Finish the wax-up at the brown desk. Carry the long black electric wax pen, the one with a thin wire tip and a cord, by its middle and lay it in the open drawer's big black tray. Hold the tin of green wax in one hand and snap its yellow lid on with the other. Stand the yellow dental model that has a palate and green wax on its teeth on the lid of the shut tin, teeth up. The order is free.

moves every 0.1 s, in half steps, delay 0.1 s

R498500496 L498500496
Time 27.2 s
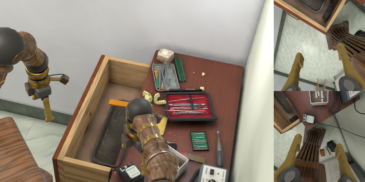C546 R514780450500600500551500414100e521714374 L435790507499600499551499414100e425678455

hold
L497502495496500502500
L501510488494502505500e530516527
L502518479488504511500e533518537
L505526470484504517500e537520546
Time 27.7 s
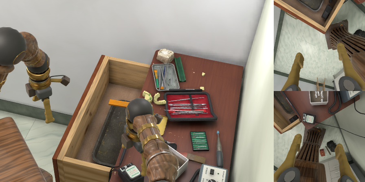C546 R514780450500600500551500414100e521715374 L435791505497600497551498414100e426678455

L507530461481506523500e542526555
L508534455478508527500e545530562
L510538450478510532500e547536570
L510540450480510535500e549542578
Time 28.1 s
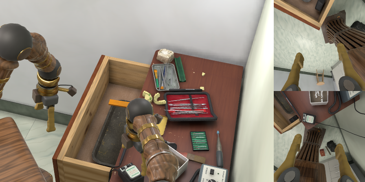C546 R514780450500600500551500414100e521715374 L437797499483598486548495412100e429680462

L515540450483512538500e550546584
L519540454490512537500e548554590
L529540460497514533500e545560592
L540540468506514529500e541566593
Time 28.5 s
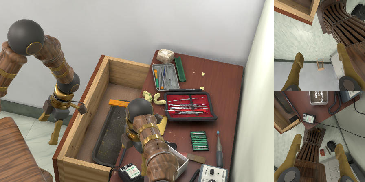C546 R514780450500600500551500414100e521714374 L440804491461590479542497409100e434685473

L553538475513512520500e538572595
L568536483522508511500e535578594
L586534492527502500500e530582593
L601530500532496488500e524586591
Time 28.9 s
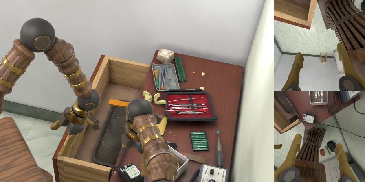C546 R514780450500600500551500414100e521714374 L449810487449585489535509407100e438694487

L615524506536486477500e518588587
L626516514539478466500e513590581
L633508522539468458500e509590574
L633498531536458452500e503588568
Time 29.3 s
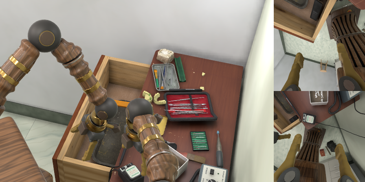C546 R514780450500600500551500414100e521714374 L469814488460592504544522413100e440705500

L629486542533452450500e502584560
L620478551530446449500e501582554
L608472557526444451500e499576546
L592470561523444452500e498568539
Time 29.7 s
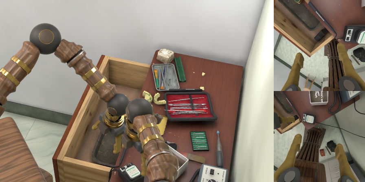C546 R514780450500600500551500414100e521715374 L491812495485598514572521433100e438716511

L574468561518448457500e499564532
L559470557515454463500e501554524
L543474550511460469500e504546516
L530478541509470478500e509538509
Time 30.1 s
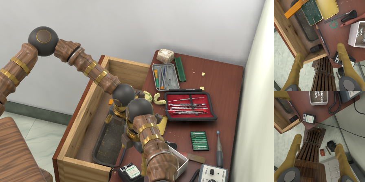C546 R514780450500600500551500414100e521714374 L505807506502597523591507460100e435725518

L515486526506480486500e513530503
L506490512503490492500
L501496502
hold
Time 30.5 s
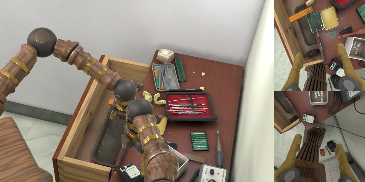C546 R514780450500600500551500414100e521714374 L508805510508596526596500471100e434728520

hold
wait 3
L494498496
hold
L494498496
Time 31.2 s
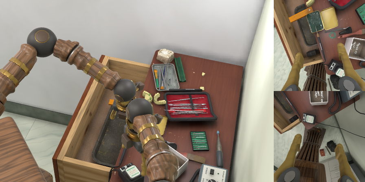C546 R514780450500600500551500414100e521714374 L508805510508596526596500471100e433727520

hold
hold
L497516499500500500460
L497536499500498500460
L497560499500498500460
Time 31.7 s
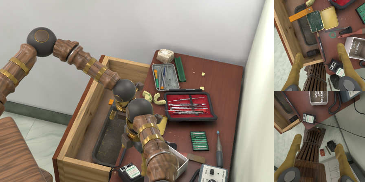C546 R514780450500600500551500414100e521714374 L508805510508596526596500471096e433727520

L497574499500498500466e537558492
L497584499
L497588499502498499500
L497584499
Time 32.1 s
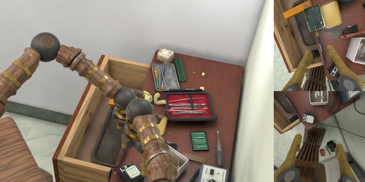C546 R514780450500600500551500414100e521714374 L508817510507596526596500472045e436733520

L497576499
L497564499500500500500e529556487
L497552499e524556490
L496542497e521546489
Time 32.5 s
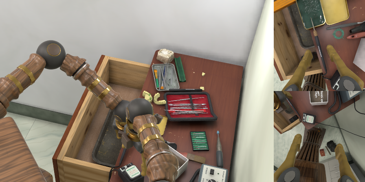C546 R514780450500600500551500414100e521714374 L508831510507596527596500473045e440740519

L496534497e522538486
L495522498e520530487
Le519524488
hold
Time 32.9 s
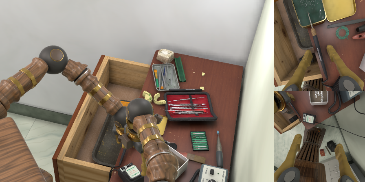C546 R514780450500600500551500414100e521715374 L508837510507596527596500473045e441744519

L497498499500500500460
L497498499500500500460
L497498499500500500460
hold
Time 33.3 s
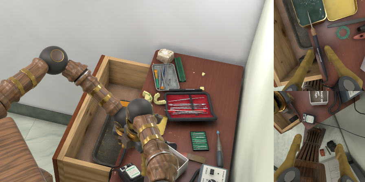C546 R514780450500600500551500414100e521715374 L508838510507596526596500473023e441744518

hold
hold
hold
hold
L496478497
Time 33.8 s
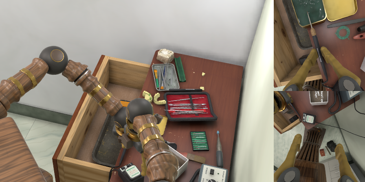C546 R514780450500600500551500414100e521715374 L508838510507596526596500473010e441744518

L493458499
L477448512500498500500e485488510
L453452526496496502500e465492525
L424470546494492501500
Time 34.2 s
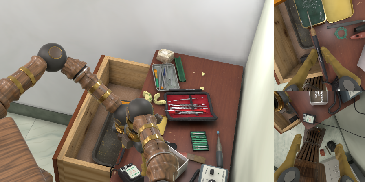C546 R514780450500600500551500414100e521715374 L507833511507596526596500473010e439741519

L406490557492490502500
L396516565492490502500
L403540561492490502500e437534535
L428572548493492504500e470556520
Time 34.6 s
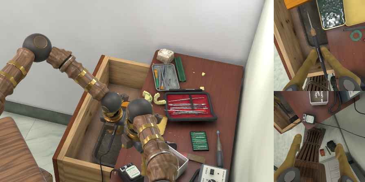C546 R514780450500600500551500414100e521714374 L494830520506597523597499477010e425739527

L458600533495494503500
L485618528
L500620531500496500500
L509612549
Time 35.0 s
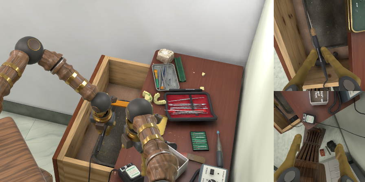C546 R514780450500600500551500414100e521715374 L485845527503598519598500481010e420747531

L517602563e551594472
L522594574
L521588577
L518576565501502497500
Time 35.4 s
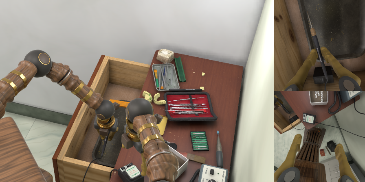C546 R514780450500600500551500414100e521714374 L488864537502598519599501483010e426759528

L515562551
L509548536
L505538522
L501522511
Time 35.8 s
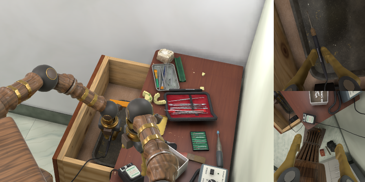C546 R514780450500600500551500414100e521714374 L491876547503598519598501482010e431771523

hold
hold
hold
hold
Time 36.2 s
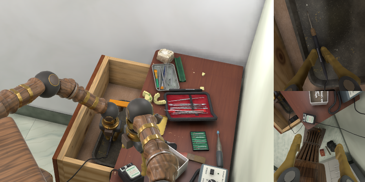C546 R514780450500600500551500414100e521714374 L492880549504598519598500482010e433775521

hold
hold
L497492499
hold
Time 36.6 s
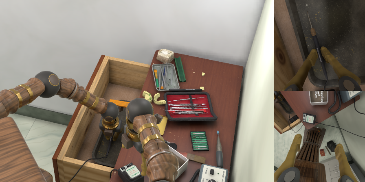C546 R514780450500600500551500414100e521714374 L492880549504598519598500482010e433775521

hold
hold
hold
hold
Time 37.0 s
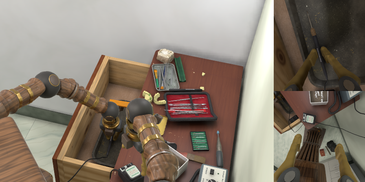C546 R514780450500600500551500414100e521714374 L492880549504598519598500482010e433775521

L495498496
L495502496
L495506494
L493506495
L493506495
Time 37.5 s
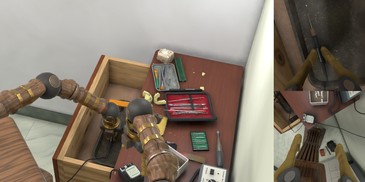C546 R514780450500600500551500414100e521714374 L492881549503598519598500482010e433776520

L493504495
L495504494
L495504494
L495506494
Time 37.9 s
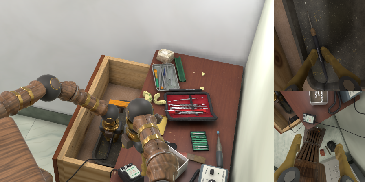C546 R514780450500600500551500414100e521714374 L492883549503598519598500482010e434777519

R498500496 L493492495
hold
hold
L494492496
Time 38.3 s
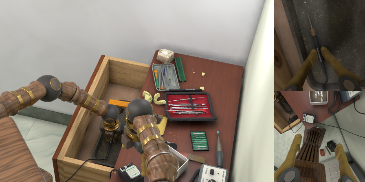C546 R514780450500600500551500414100e521715374 L492883549504598519598500482010e434777519

hold
hold
L495492496
L495490496500500500522
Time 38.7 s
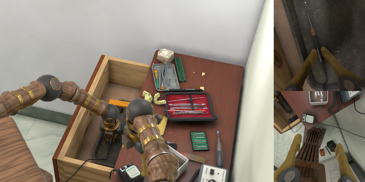C546 R514780450500600500551500414100e521715374 L492883549503598519598500482010e434777519

hold
hold
hold
hold
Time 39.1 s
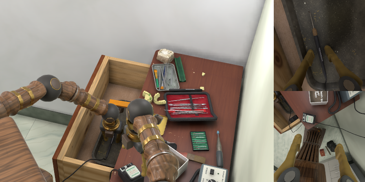C546 R514780450500600500551500414100e521715374 L492883549503598518598500482032e434777519

hold
hold
L493494495
hold
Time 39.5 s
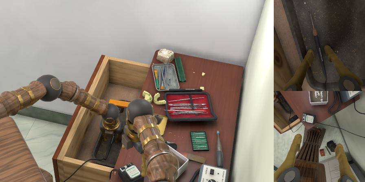C546 R514780450500600500551500414100e521715374 L492883549503598518598500482032e434777519

hold
L493494495
R501494502506500499500 L492486493
R510486506516502496500 L493466490
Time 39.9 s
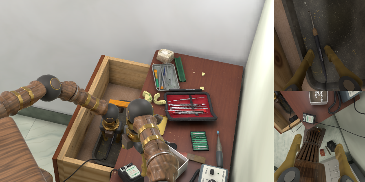C546 R514780450500600500551500414100e521715374 L492883549503598518598500482032e434777519

R525472514530506493500 L493436486
R538456521547510491500 L492402480
R553442529563512488497 L488376477500500500516e484426531
R562432533576514486500 L485358476496500502500e473420530
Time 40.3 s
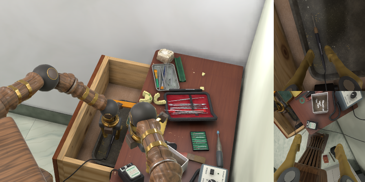C546 R519775453504598519548514414100e523714368 L492872547504598518598500482032e432769523

R570426536581514483500 L483348480495502503534e466424526
R573420537586514483500 L479344481490502503500e464428523
R573418537586514483500 L484346481488504504528e471432513
R572416535586516483500 L498352479487504505500e492444502
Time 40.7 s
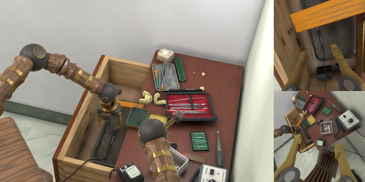C546 R531763459516578560545549425097e525716351 L490848544504599515598499481073e422752530

R571416533586516483496 L528378472487506505509e531466486
R571416533586514483500 L569424467487506505500e579500466
R565422530582512485500 L599468465487506505500e620530445
R559430528576512486500 L614494464488504504500e643554429
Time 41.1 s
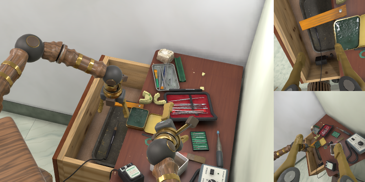C546 R544749465528539588545575452093e528725340 L496829540502600508598500478088e420743530

R550442519563510488500 L604502467490504503500
R538456512547510491500 L578502471492502502500
R525472505533506494500 L548502480
R511486503 L523500488497502499500
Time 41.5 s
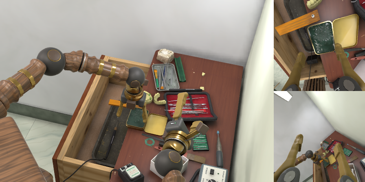C546 R552739468535505594548584477093e532744340 L513830535499600501597501476088e438748521

R504494503508502498500
L495498496
hold
hold
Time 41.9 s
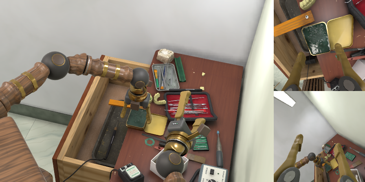C546 R554738469536500593549585481093e533749341 L516830534500600500597500475088e442750518

hold
hold
R495498498
R492498497
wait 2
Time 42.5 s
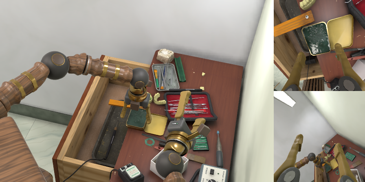C546 R553738469536500593549585481093e533749341 L516830534500600500597500475088e442750518

hold
R496498500 L496512500
L498526501500498500500
L497538499
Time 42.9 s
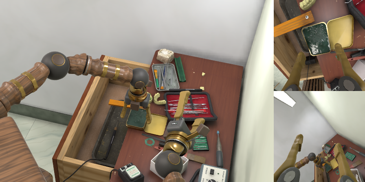C546 R553738469536500593549585481093e533749341 L516831535500600500597500475088e442750518

L495536498
R496498497 L492524497
hold
hold
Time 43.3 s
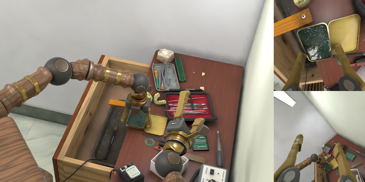C546 R553738469536500593549585481093e533749341 L516837535500600500597500476088e444754516

hold
L491496496502500499460
L491496496502500499460
L491496496502500499460
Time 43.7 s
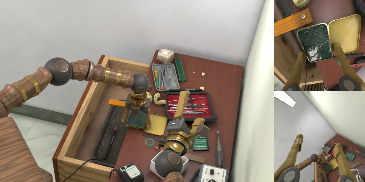C546 R553738469536500593549585481093e533749341 L516837535500600500597500476077e444755516

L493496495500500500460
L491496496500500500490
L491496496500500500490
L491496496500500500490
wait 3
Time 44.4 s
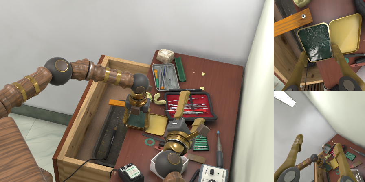C546 R553738469536500593549585481093e533749341 L516837535500600500597500476072e444754516

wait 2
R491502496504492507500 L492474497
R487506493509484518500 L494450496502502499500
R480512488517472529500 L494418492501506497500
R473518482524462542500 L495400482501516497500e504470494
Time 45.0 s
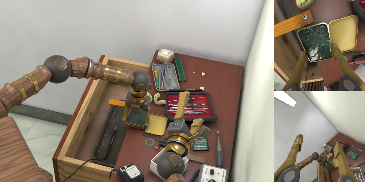C546 R552739468531499595545588486093e532750340 L516833535500600500597500476072e444753517

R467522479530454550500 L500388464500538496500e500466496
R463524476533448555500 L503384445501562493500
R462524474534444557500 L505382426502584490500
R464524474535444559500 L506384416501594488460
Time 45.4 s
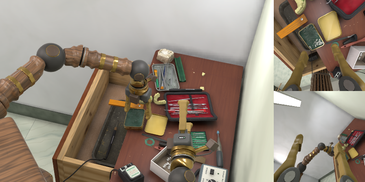C546 R547743465507488599518598510093e531758335 L517815529504600500588497453066e439743520

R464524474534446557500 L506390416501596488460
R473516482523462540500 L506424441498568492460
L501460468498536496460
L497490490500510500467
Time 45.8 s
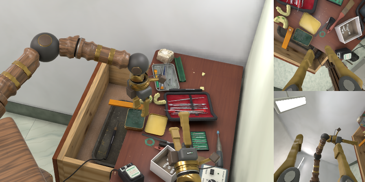C546 R543747462486471595484595527093e530764334 L519799517509600497556492417023e435733520

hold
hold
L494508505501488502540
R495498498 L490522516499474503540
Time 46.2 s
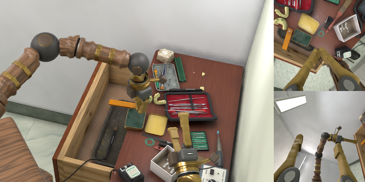C546 R542747462484470594483595527093e530764334 L519798516509600497554492416000e436732520

L487542531500454504540
L483556542499438507540
L481568550500424509540
L479574556499416512539e544562480
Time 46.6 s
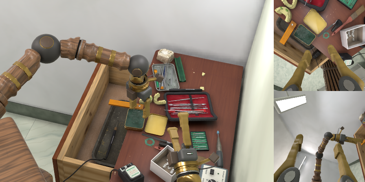C546 R542746462484470594483595527093e530764334 L518806522507600499575494434057e436734520

L479576556501418511500e543568478
L480574549500428509500e544574477
L483572533501450506500
L489568517501470502500
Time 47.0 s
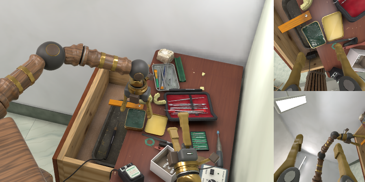C546 R542746462485470594483595527093e530764334 L515819531501600500596499474089e439741520

L492560506503486501500
L492548502
L493528499
hold
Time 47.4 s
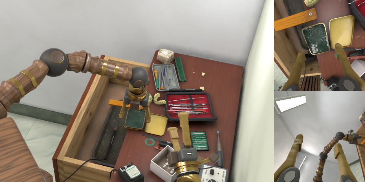C546 R542746462484470594483595527093e530764334 L515829533499600500599501483089e441747519

hold
hold
L495514498499498498500
L495530498499496498500
L495542498
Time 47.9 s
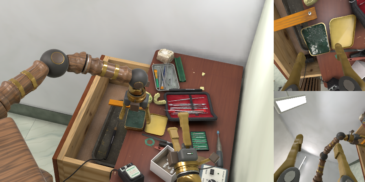C546 R542746462484470594483595527093e530764334 L515830533500600500599500483089e441748519

L494540496
L494526496
hold
hold
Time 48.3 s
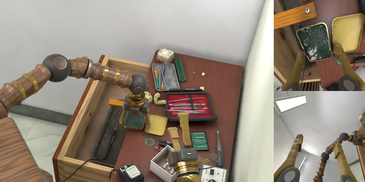C546 R542746462484470594483595527093e530764334 L515837533500600499599500485089e443752518

hold
L492496497502500499460
L492496497502500499460
L492496497502500499460
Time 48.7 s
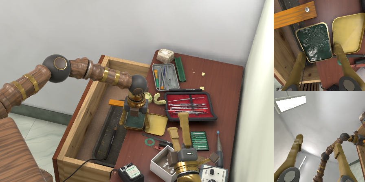C546 R542746462484470594483595527093e530764334 L515838533500600500599500485081e443752518

L492498497501500502460
L494498496500500500490
L494498496500500500490
L494498496500500500490
hold
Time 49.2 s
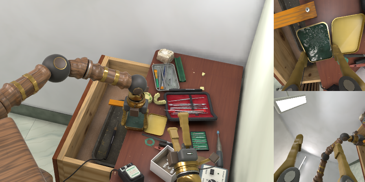C546 R542746462484470594483595527093e530764334 L515838533500600500599499485072e443752518

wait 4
R495502496503496505500 L494476496
R492504493505490511500 L494450496
R488506490509484518500 L495418494502506499500e510486493
R483506489514480522500 L496396484501516497500
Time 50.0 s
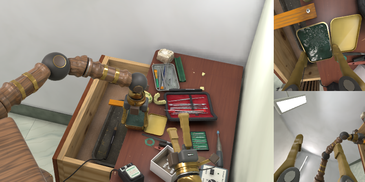C546 R542747461483468593479594528093e530764334 L515834533501600499599499484072e442751518

R479510486516474528500 L501384466502542495500
R480514483519470533500 L506382445501568493500
R478514480522464538500 L510382427502588490500
R477514478523462540500 L513384419501598488500e509468486
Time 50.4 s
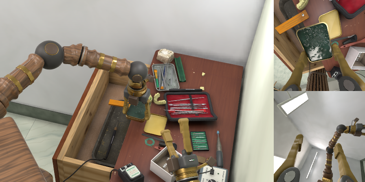C546 R539749459475456586460586532093e530767336 L516815527504600499591496459072e438741520

R476514479525462541500 L511386416500602487500
R476514479525462541500 L511386416500604487500
R478516480525462541500 L511386416501604488500
R478514480524462542500 L511386416503604487500e530478471
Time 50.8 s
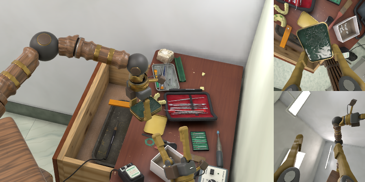C546 R536752456470438573434568531093e530774341 L519796513510599496552491415072e435732520

R478516480524462542500 L512388413501604488500e535482467
R477516478524462542500 L510388414500604487500e540484464
R479516477525462539500 L511390411500604487500e546486458
R479516477525462539500 L509396408500604487500
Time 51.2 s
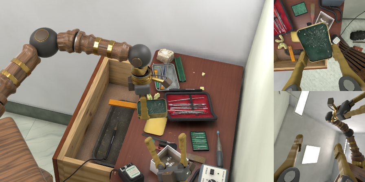C546 R533755452473422556414546521093e528781347 L521777500513599489493490401072e436725517

R480516479525462541500 L509410399500604487500
R480516479524462542500 L510422392500604487500
R481514481522464538500 L510438380500604487500e571502432
R484514481520466535500 L511450373500604487500e574508426
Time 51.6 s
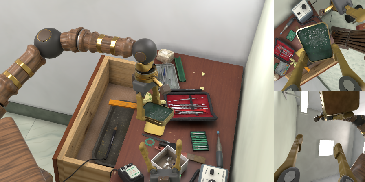C546 R530758449482410539402522505093e525788353 L523762483511598482437492423072e441721511

R486512482517472529500 L510464371500598487500e575516423
R488510486515476526500 L508474379499590489500
R490506489512484519500 L503482402500572491500
R492502493509488513500 L501486428499552494500
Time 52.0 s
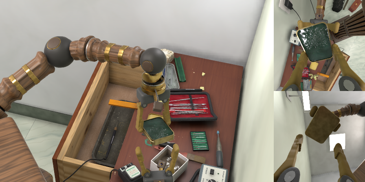C546 R528760447493404528401505490093e522794356 L526756462505597477405498469072e450720501

L500490460499528494500
R495500496502496504500 L497494481498512496500
hold
R496498497 L495500498
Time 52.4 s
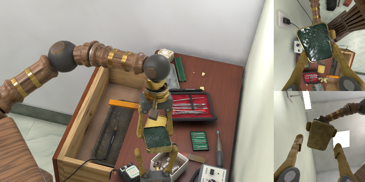C546 R528761446496403525401500486093e521795358 L526755455504597476401501486072e454719495

L495500498500500500500
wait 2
R496482502
R496468505501500497500
R495458507
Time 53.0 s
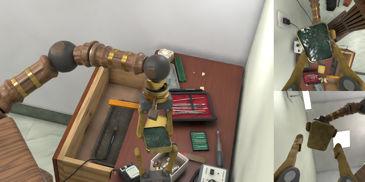C546 R528759446496403525401500486093e521795358 L526755455504597476401500486072e454719495

R495460507
R496472505
hold
hold
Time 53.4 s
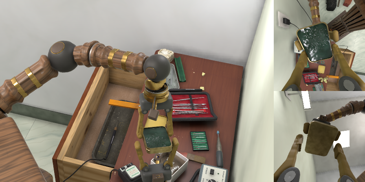C546 R527754447495403524401501486093e522793358 L526755455504597476401500486072e454719495

hold
R496498497500500500460
R495498498500500500460
R495498498500500500460
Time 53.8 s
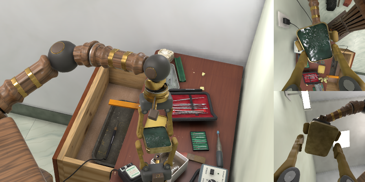C546 R527753447495403524401501486082e522793358 L526755455504597476401500486072e454719495

R495498498500500500460
R495498498500500500490
R496498497500500500490
R496498497500500500490
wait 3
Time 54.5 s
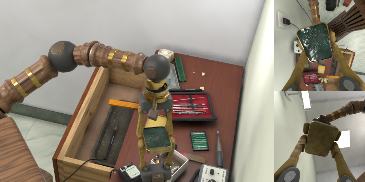C546 R527753447496403524401501486072e522793358 L526755455504597476401500486072e454719495

hold
L497500499500500500518
hold
L495500498
R497498499
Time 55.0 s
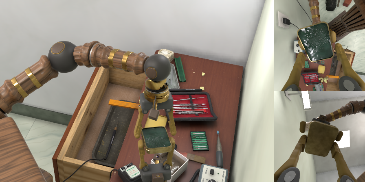C546 R527754447496403524401501486072e522793358 L527755455503597476401500486090e454719495

L494488501
L494468505
L493458522504500498500
L490462546509502500500
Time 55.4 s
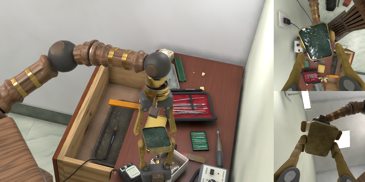C546 R527754447496403524401501486072e522793358 L526752456503597476401500486090e454719495

L489490580517504498500
L491530610526506498500e503522514
L493562632533508499500e500536527
L492578641538510499500e500542531
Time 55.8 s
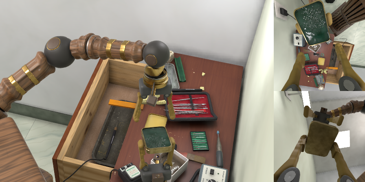C546 R527754447496403524401501486072e522793358 L526752470504599486401503489090e451716496

L493582643539510498500e499542532
L491582644539510498500
L492582646539510498500
L494582645539510498500
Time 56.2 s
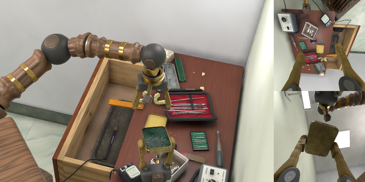C546 R527754447496403524401501486072e522793358 L525766494505600507400505495090e447721505

L495586640541512497500e506550520
L498596632546512497500e513560516
L505612614555514497500
L513626590563516497500
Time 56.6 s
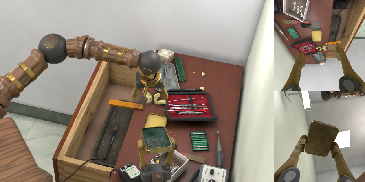C546 R527754448496403525401501486072e522793358 L525781518507595531400506503090e444726511

L520638561570520496500e553576473
L528646533574522496500e570592453
L531646511572522495500e582608436
L529638499564520494500e580620428
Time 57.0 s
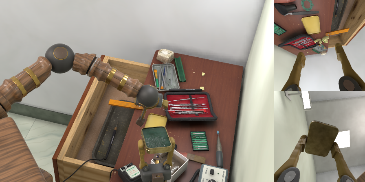C546 R527754448496403524401501486072e522793358 L529805530513576564401504516090e448735510

L521624494551516494500
L512608494534510496500
L505590493519506497500
L501570493
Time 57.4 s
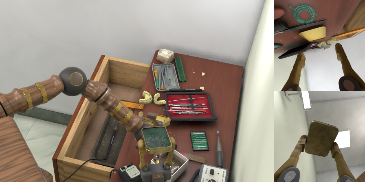C546 R527754448496403524401501486072e522792358 L533826530520555581403500525090e458750501

L496546493
L495524494
hold
hold
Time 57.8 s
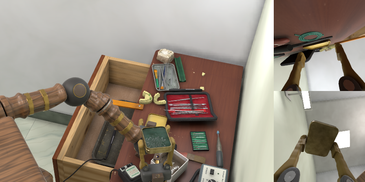C546 R527754447496403524401501486072e522793358 L534834530522553582403500526090e460758497

hold
L495498498
L495502498
L495506498
L495510498
L495510498e505546484
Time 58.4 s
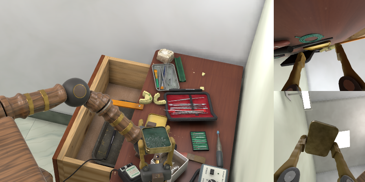C546 R527754447496403524401501486072e522792358 L534835530522553582403500526090e460759497

L495510498e506542481
L495510498e506544481
L495510498
L495512496
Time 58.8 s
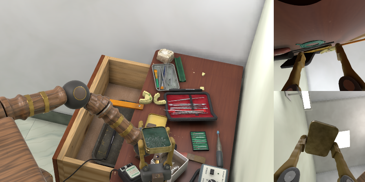C546 R527754448496403524401501486072e522793358 L534837530522553582403500525090e460761497

R496498497 L495496498
hold
hold
hold
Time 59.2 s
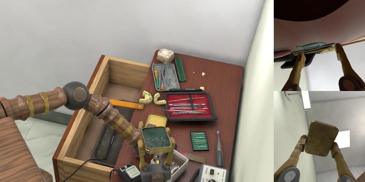C546 R527754447496403524401501486072e522793358 L534838530522553582403500526090e460762497

R496496497
hold
L494498496500500500460
L494498496500500500460
L494498496500500500460
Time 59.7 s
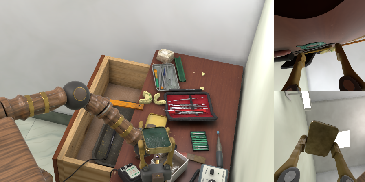C546 R527753447496403524401501486072e522793358 L534837530522553582403500526084e460761497

L495498498500500500460
L495498498500500500490
L495498498500500500490
L495498498500500500490
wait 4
L483490498
L470484499
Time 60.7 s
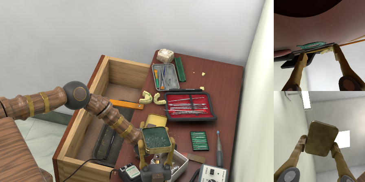C546 R527753447496403524401501486072e522793358 L534837530522553582403500526077e460761497

L453476500
L444470500
L444452491
Re498500517 L451432483496500500500e479456529
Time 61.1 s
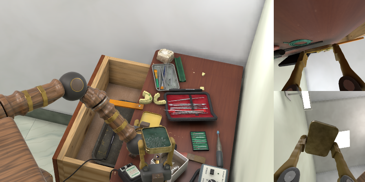C546 R527754447496403524401501486072e522793358 L527834529522553582403500526077e458756501

L464412469481500498500e467438537
L475402456461502495500e454430546
L488394446436504493500e435432558
L497388437414506490500e420440563
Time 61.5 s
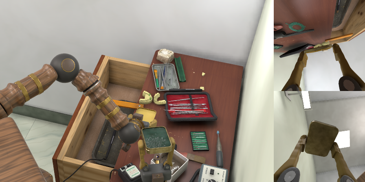C546 R527754447496403524401501486072e522793358 L521820524524563574404505527077e451744509

L503386431402508489500e415458562
L505382427397508488500e424482553
L508378424396508486500e437504544
L508378424395508484500e455522534
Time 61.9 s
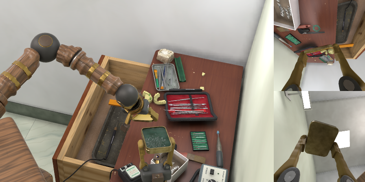C546 R527753447495403524401501486072e522793358 L522802513530590530405524522077e435733520

L506382429394510487500e474540524
L504390433395510489500
L503402440394512491500
L501414445393512494500
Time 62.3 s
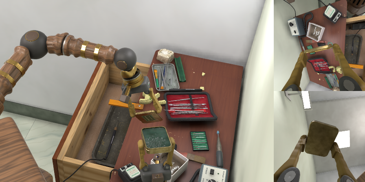C546 R527754447496403525401501486072e522793358 L523784502536590474408539507077e426736527

L499430454394514498500
L495442460395516502500
L493452465395518505500e569594464
L491456469395518505500e578602455
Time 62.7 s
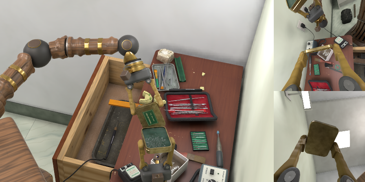C546 R527753447496403525401501486072e522793358 L523772494531558425408538491077e427746528

L490460471395518505500
L491460473395518505500
L490460476395520505500
L488460477395520507500
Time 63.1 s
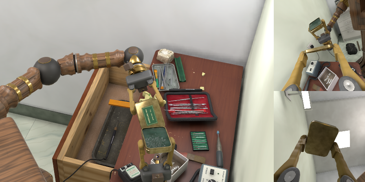C546 R527754447496403525401501486072e522793358 L522765490521506402405525482077e434761523

L489460479395520507500
L488462481397518506500
L490464485406516506500
L490470489417514504500
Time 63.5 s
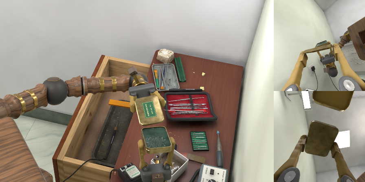C546 R527753447496403524401501486072e522793358 L522759487511451413402510482077e440776515

L492476493435512504500
L493484495453508504500
L493488495
L492492497487502502500
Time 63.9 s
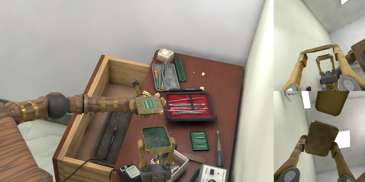C546 R527753447496403524401501486072e522793358 L522756486507424436401502486077e441788508

hold
hold
hold
L496494475502498499500
L499492451501498497500e530504467
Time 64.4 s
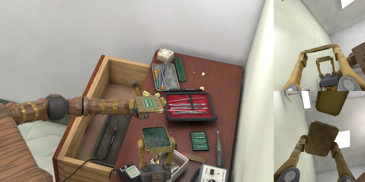C546 R527753447496403524401501486072e522793358 L522756486507421439401501487077e440789508

L504488421501498497500e531510459
L508486402501498497500
L509486394501498497500
L508488397503498496500
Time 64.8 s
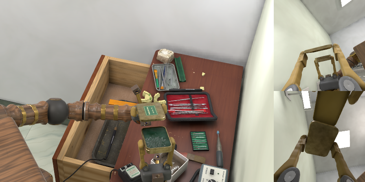C546 R527753447496403524401501486072e522793358 L523754476507422438401502486077e441792505

L507492413502498495500
L506494432501496493500
L502498452503496492500
L500502464
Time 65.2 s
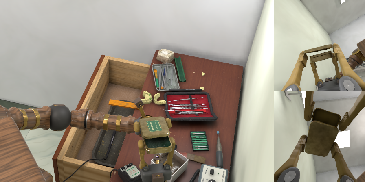C546 R527754447496403524401501486072e522793358 L525753461505422438401505485077e444794500

L498502474504498495500
L500500478
L502496481503500501500
L502496486502500504500
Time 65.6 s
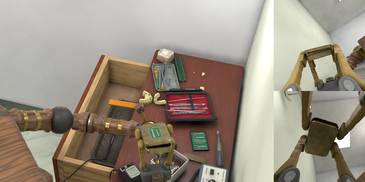C546 R527753447496403524401501486072e522793358 L526754456504423437402509483077e446794497

L500498491503502510500
L497502495504502512500
L496504497506504512500
L495504498510504511500
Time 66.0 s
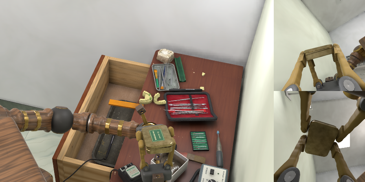C546 R528753447496403524401501487072e522793358 L527754454506424435401505484077e446794498

L495502498508502507500
hold
hold
hold
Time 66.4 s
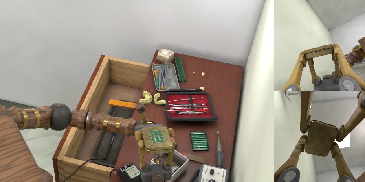C546 R528754447496403524401501486072e522793358 L527755455509427432401501486077e444793500

L496496497500500500519
hold
hold
hold
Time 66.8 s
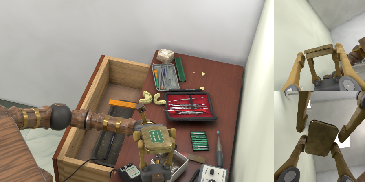C546 R527754447496403524401501486072e522793358 L527755454509427432401501486096e444793500

L494496501
L493494517
L489488535503500501500
L489484544514500502500
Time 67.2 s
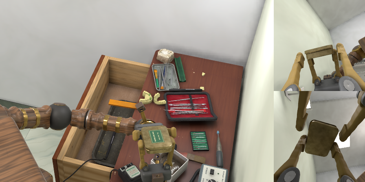C546 R527753447496403524401501486072e522793358 L527755456509427432401501486096e444793501

L488480542531500504500
L491476527556500507500
L492474515578500512500
L493472508594498512500
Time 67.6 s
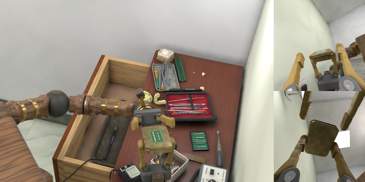C546 R527754447496403524401501486072e522793358 L526752462511443419401501486096e442785509

L493472508602498515500e511346539
L493474508607498515500e520340517
L494476505607500515488
L496480493607500515500
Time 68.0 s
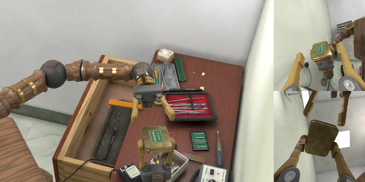C546 R527754447496403524401501486072e522793358 L525748464513498401401500486096e440761519

L498482479607498515475
L500484464607498515500
L500484460608498514483
L500486457607500515500
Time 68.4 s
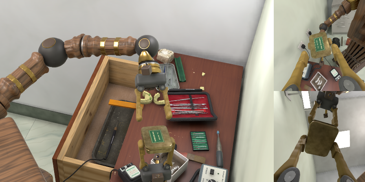C546 R527753447496403524401501486072e522793358 L526745461511557418401500486067e442733515

L500486457603500512490e565398352
L499492458589500511500e564432357
L498500461572500508500
L499514462544500507500
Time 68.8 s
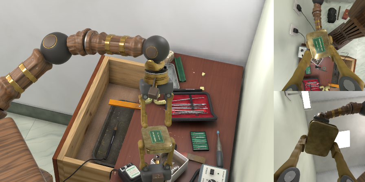C546 R527753447496403524401501486072e522793358 L527744454505592462401500486050e449712495

L498524465521500502500
L499522476
hold
L495504494
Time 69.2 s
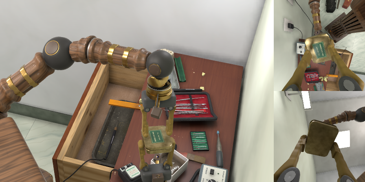C546 R527754447496403524401501486072e522793358 L527747449503597476401500486050e452708485

hold
hold
hold
L495502498
L496506497
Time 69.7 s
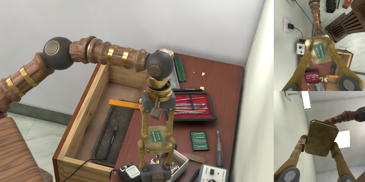C546 R527754447496403524401501486072e522793358 L527747449503597476401500486050e452708485

L495510496
L495514496
L495514496
L495514496
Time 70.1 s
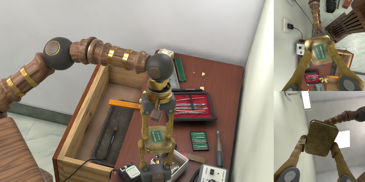C546 R527754447496403524401501486072e522793358 L527749448503597476401500486050e453709486

L495514496
L495514494
L495516494
L495520494
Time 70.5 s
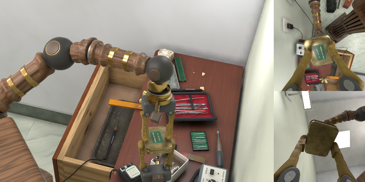C546 R527754447496403525401501486072e522793358 L528750448504597476401500486050e453709486

L495522494500500500500
L495524491
L495526491
L495528491500500500500
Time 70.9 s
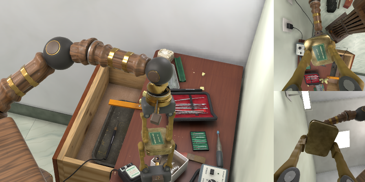C546 R528755447496403525401501486072e522793358 L528751448504597475401501486050e452709487

L495530491
L495532489
L495534489
L496536488
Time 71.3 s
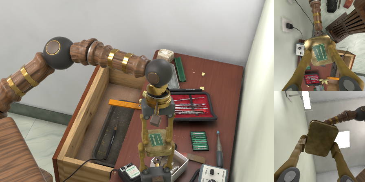C546 R528757447496403525401501486072e522794358 L528753448505597475401501486050e452709487

R496496497500500500500 L495500498500500500500
hold
hold
R496496497
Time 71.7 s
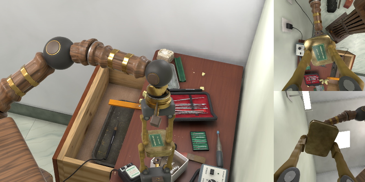C546 R528757447496403525401500486072e521794358 L528753448505597475401501486050e452709487

L495500498
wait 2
L493492499
L492482502500500500540
L493478504500500500540
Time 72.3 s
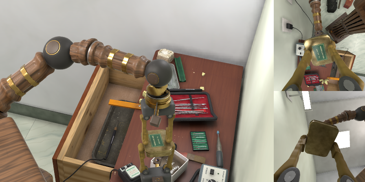C546 R528757447496403525401501486072e522794358 L528753448505597475401501486050e452709487

L494484501500500500539
hold
hold
hold
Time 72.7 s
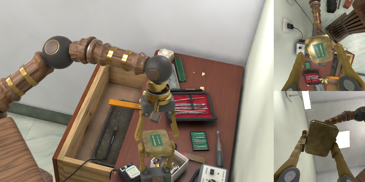C546 R528757447496403525401501486072e522794358 L527750448504597475401501486092e452708487

hold
hold
L494508514
L492518529
L491528539498500501500
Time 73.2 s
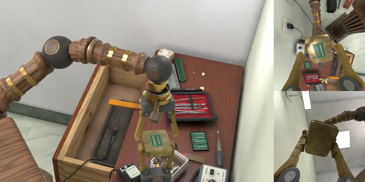C546 R528757447496403525401501486072e522794358 L527751449504597475401501486092e452708487

L490532537
L493532522
L495530507
L496520497
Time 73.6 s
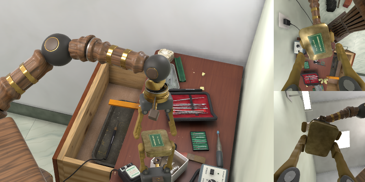C546 R528757447496403525401501486072e522794358 L527756455504597474401500486092e450710492

hold
hold
hold
L495500498500500500460
L495500498500500500460
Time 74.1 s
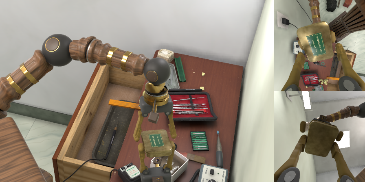C546 R528757447496403525401501486072e522794358 L527758454504597474401500486092e451711493

L495500498500500500460
L495498498500500500460
L496498497500500500490
L496498497500500500490
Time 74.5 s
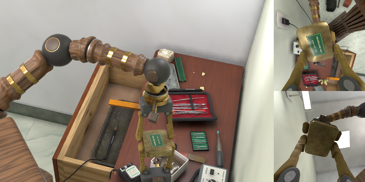C546 R528757447496403525401501486072e522794358 L527758454504597474401500486077e451711493

L496498497500500500490
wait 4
L495496498
L496494500
hold
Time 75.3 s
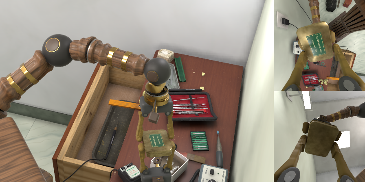C546 R528757447496403525401500486072e522794358 L527758454503597474401500486077e451711492

hold
hold
R495500498500500500525
hold
hold
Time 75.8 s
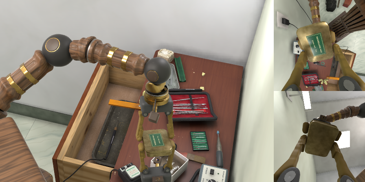C546 R528756447496403525401500486073e522794358 L527758455503597475401500486077e451711492

hold
R498500496
R499514494
R499530489 L494498501500498500500
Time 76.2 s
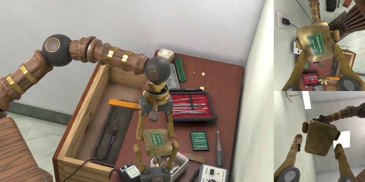C546 R527757447496403525401500486097e521794358 L527757455503597474401500486077e451711492

R499550485 L492500520500484500500
R500560482 L489500544501468502500
R498558483 L487502579501444506500e490518532
R498544487 L483504603500426509500
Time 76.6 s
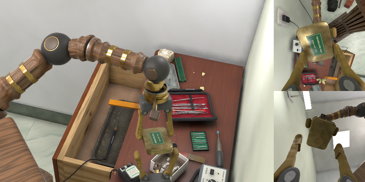C546 R528764445496403525401500486097e520796357 L526758457505597475402499479077e449711494

R498526492 L483510619501414511500
L482518622502408513500
L482530617502406513500
L483544612502402513500e494526528
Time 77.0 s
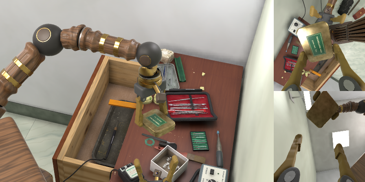C546 R528770443496403525401500486097e519798357 L524759476510597479422494437077e442710503

L484566605500400513500
L484584600500396513500
L485600593500396513500
L485608589502394513500
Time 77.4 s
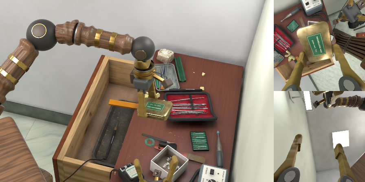C546 R528770443496403525401500486097e519798357 L522769495512598486470490405077e437711509

L486610586502394513500e535556507
L484612587502394513500
L484612587500394513500
L483612585500394513500
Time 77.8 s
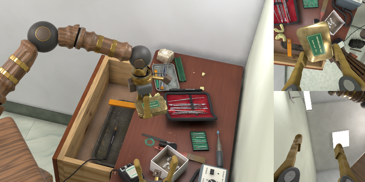C546 R528770443496403525401500486097e519798357 L521788510511599493532490406077e437715511

L482612583500394513500
R496498497 L483612581502396513500
L484612574504408512500e562618489
L486612561503424510500
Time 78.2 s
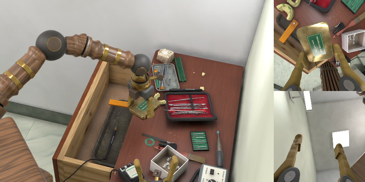C546 R528770443496403525401500486097e519798357 L519808525505600498581495442077e443724511

L488610538503448505500
L489602517502472504500
L490580503
L492556497
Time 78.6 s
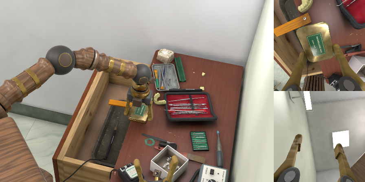C546 R528770443496403525401500486097e519798357 L518827533500600500597500474077e448739511

L493536495
L491524496
L491512496
L491504496502500499517
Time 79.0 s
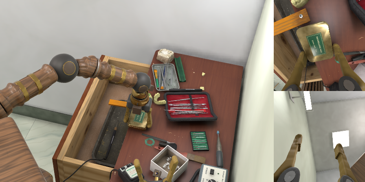C546 R528770443496403525401500486097e519798357 L518836534500600500597500475077e450745510

hold
hold
hold
hold
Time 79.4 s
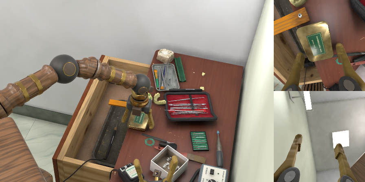C546 R528770443496403525401500486097e519798357 L518837533500600500597500475094e450746510

hold
L492474497
L493452499499496498500
L497438511495476494500
L499442525487452489496
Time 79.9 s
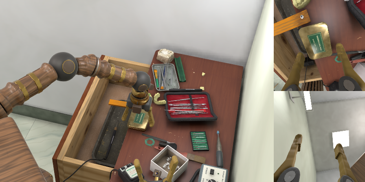C546 R528770443496403525401500486097e519798357 L518833534501600500597499477094e450744510

L503460541479428481500
L503478550475414477493
L503490555474406475500
L504494556474404475497
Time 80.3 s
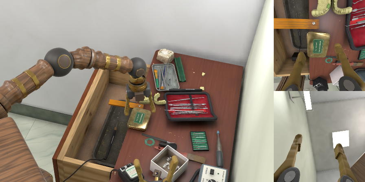C546 R528770443496403525401500486097e519798357 L520827541513599490598489518087e446742514

L507492557473404473500
Re497502520 L508492559473404473497e492566511
L506492560473402473500
L506492560473402473497
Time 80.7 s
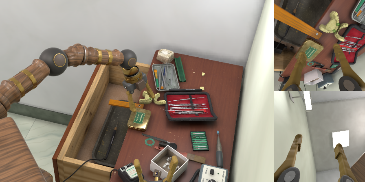C546 R528770443496403525401500486097e519798357 L523826552534593488570483569081e441746519

L506492560474402475500
L506492560476404474500
L505492558476408476500
L503494550477416478500
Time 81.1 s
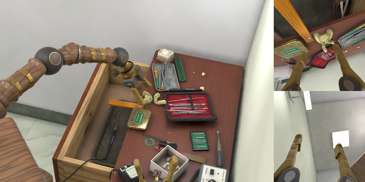C546 R528770443496403525401500486097e519798357 L525826564551586498519491598078e436749522

L499506534485438483500
L498518517490462489497
L493518504497484495497
hold
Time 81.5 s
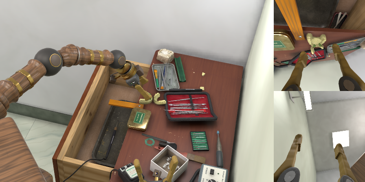C546 R528770443496403525401500486097e519798357 L527828571558581509484500599075e436750523

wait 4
L490494489
hold
hold
hold
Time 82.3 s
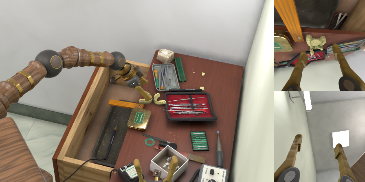C546 R528770443496403525401500486097e519798357 L527829571558581510483500599075e436752522

L491510491500496500500
L493524490500492500500
L492536488
L490534489
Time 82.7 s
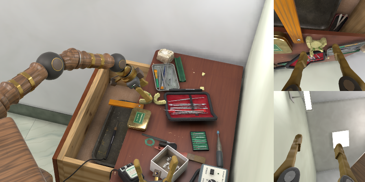C546 R528770443496403525401500486097e519798357 L527832571558581511481501598075e437754522

L487522489501498502500
L487508489
hold
hold
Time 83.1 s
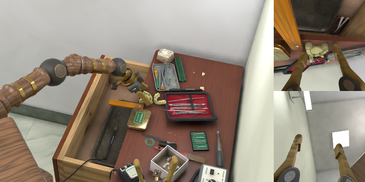C546 R528770443496403525401500486097e519798357 L528837571557581511480501598075e439759520

hold
L486492487502500499460
L486492487502500499460
L485492488502500499460
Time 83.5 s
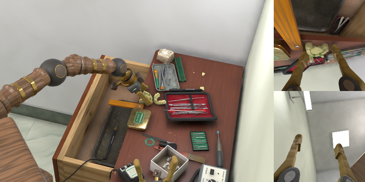C546 R528770443496403525401500486097e519798357 L528837571557581511480501598062e439759520

L485492488500500500490
L485492488500500500490
L486494485500500500460
L486494485500500500490
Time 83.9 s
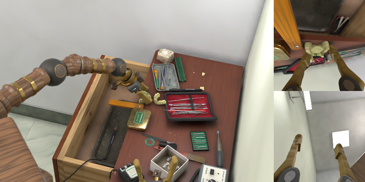C546 R528770443496403525401500486097e519798357 L528837571557581511480501598054e439759520

L486494487500500500490
L486494487500500500490
hold
hold
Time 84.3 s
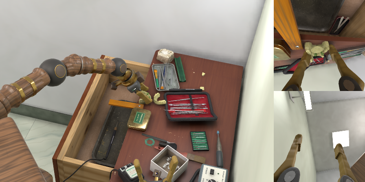C546 R528770443496403525401500486097e519798357 L528837571557581511480501598053e439759520

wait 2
L488476486
L488454486502498499500
L488434477
L484432461e494450505
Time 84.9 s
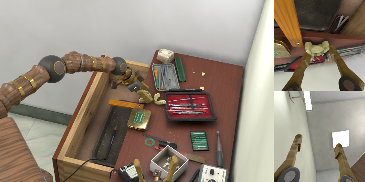C546 R528770443496403525401500486097e519798357 L528833571558581512479501598053e438756521

L480452431e497440499
L477474406e504438491
L474488388e519436477
L474496383e534444465
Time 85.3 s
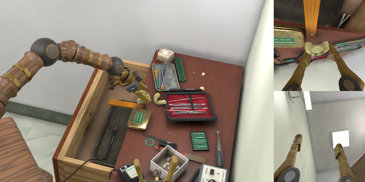C546 R528770443496403525401500486097e519798357 L525826560558580513479500598053e434740523

L475500394e540456459
L476506409
L481516438
L488526463
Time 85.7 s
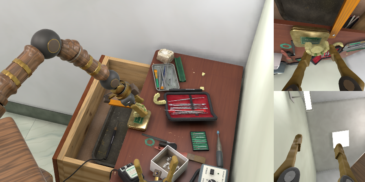C546 R528770443496403525401500486097e519798357 L522827543558581513479500598053e437727517

L494528485
L496522493
L496510497
hold
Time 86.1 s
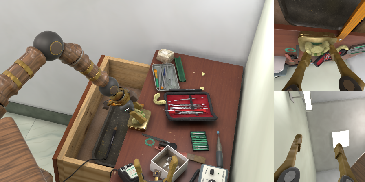C546 R528770443496403525401500486097e519798357 L521831540558581512479500598053e439728516

hold
hold
L496502497500500500532
hold
hold
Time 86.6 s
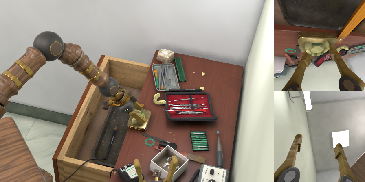C546 R528770443496403525401500486097e519798357 L521832540558581513479500598057e439728516

hold
hold
hold
L496486497
L495468498
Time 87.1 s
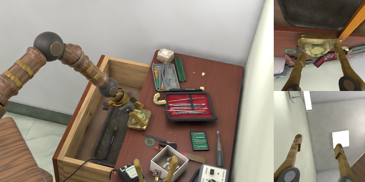C546 R528770443496403525401500486097e519798357 L521832540558581513479500598086e439728516

L492446497
L487430496
L478414493500500500507
L469398491
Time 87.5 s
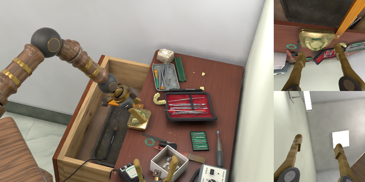C546 R528770443496403525401500486097e519798357 L520825540558581513479500598086e437723515

L460390491500500500508
L457388491
L461402491
L470424493
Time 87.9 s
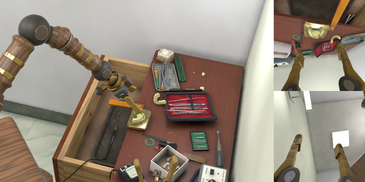C546 R528770443496403525401500486097e519798357 L515808539558580513479500598098e429708512

L479452495
L487476497
hold
L496496497
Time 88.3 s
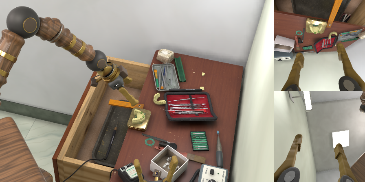C546 R528770443496403525401500486097e519798357 L511798538558581512479500598098e424701509

hold
hold
hold
hold
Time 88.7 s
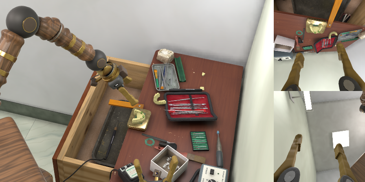C546 R528770443496403525401500486097e519798357 L511798538558581512479500598098e424700509

hold
hold
hold
hold
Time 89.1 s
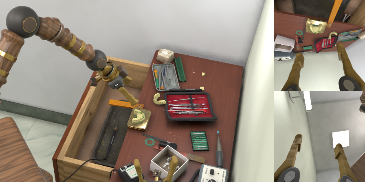C546 R528770443496403525401500486097e519798357 L511798538558581512479500598098e424700509

done
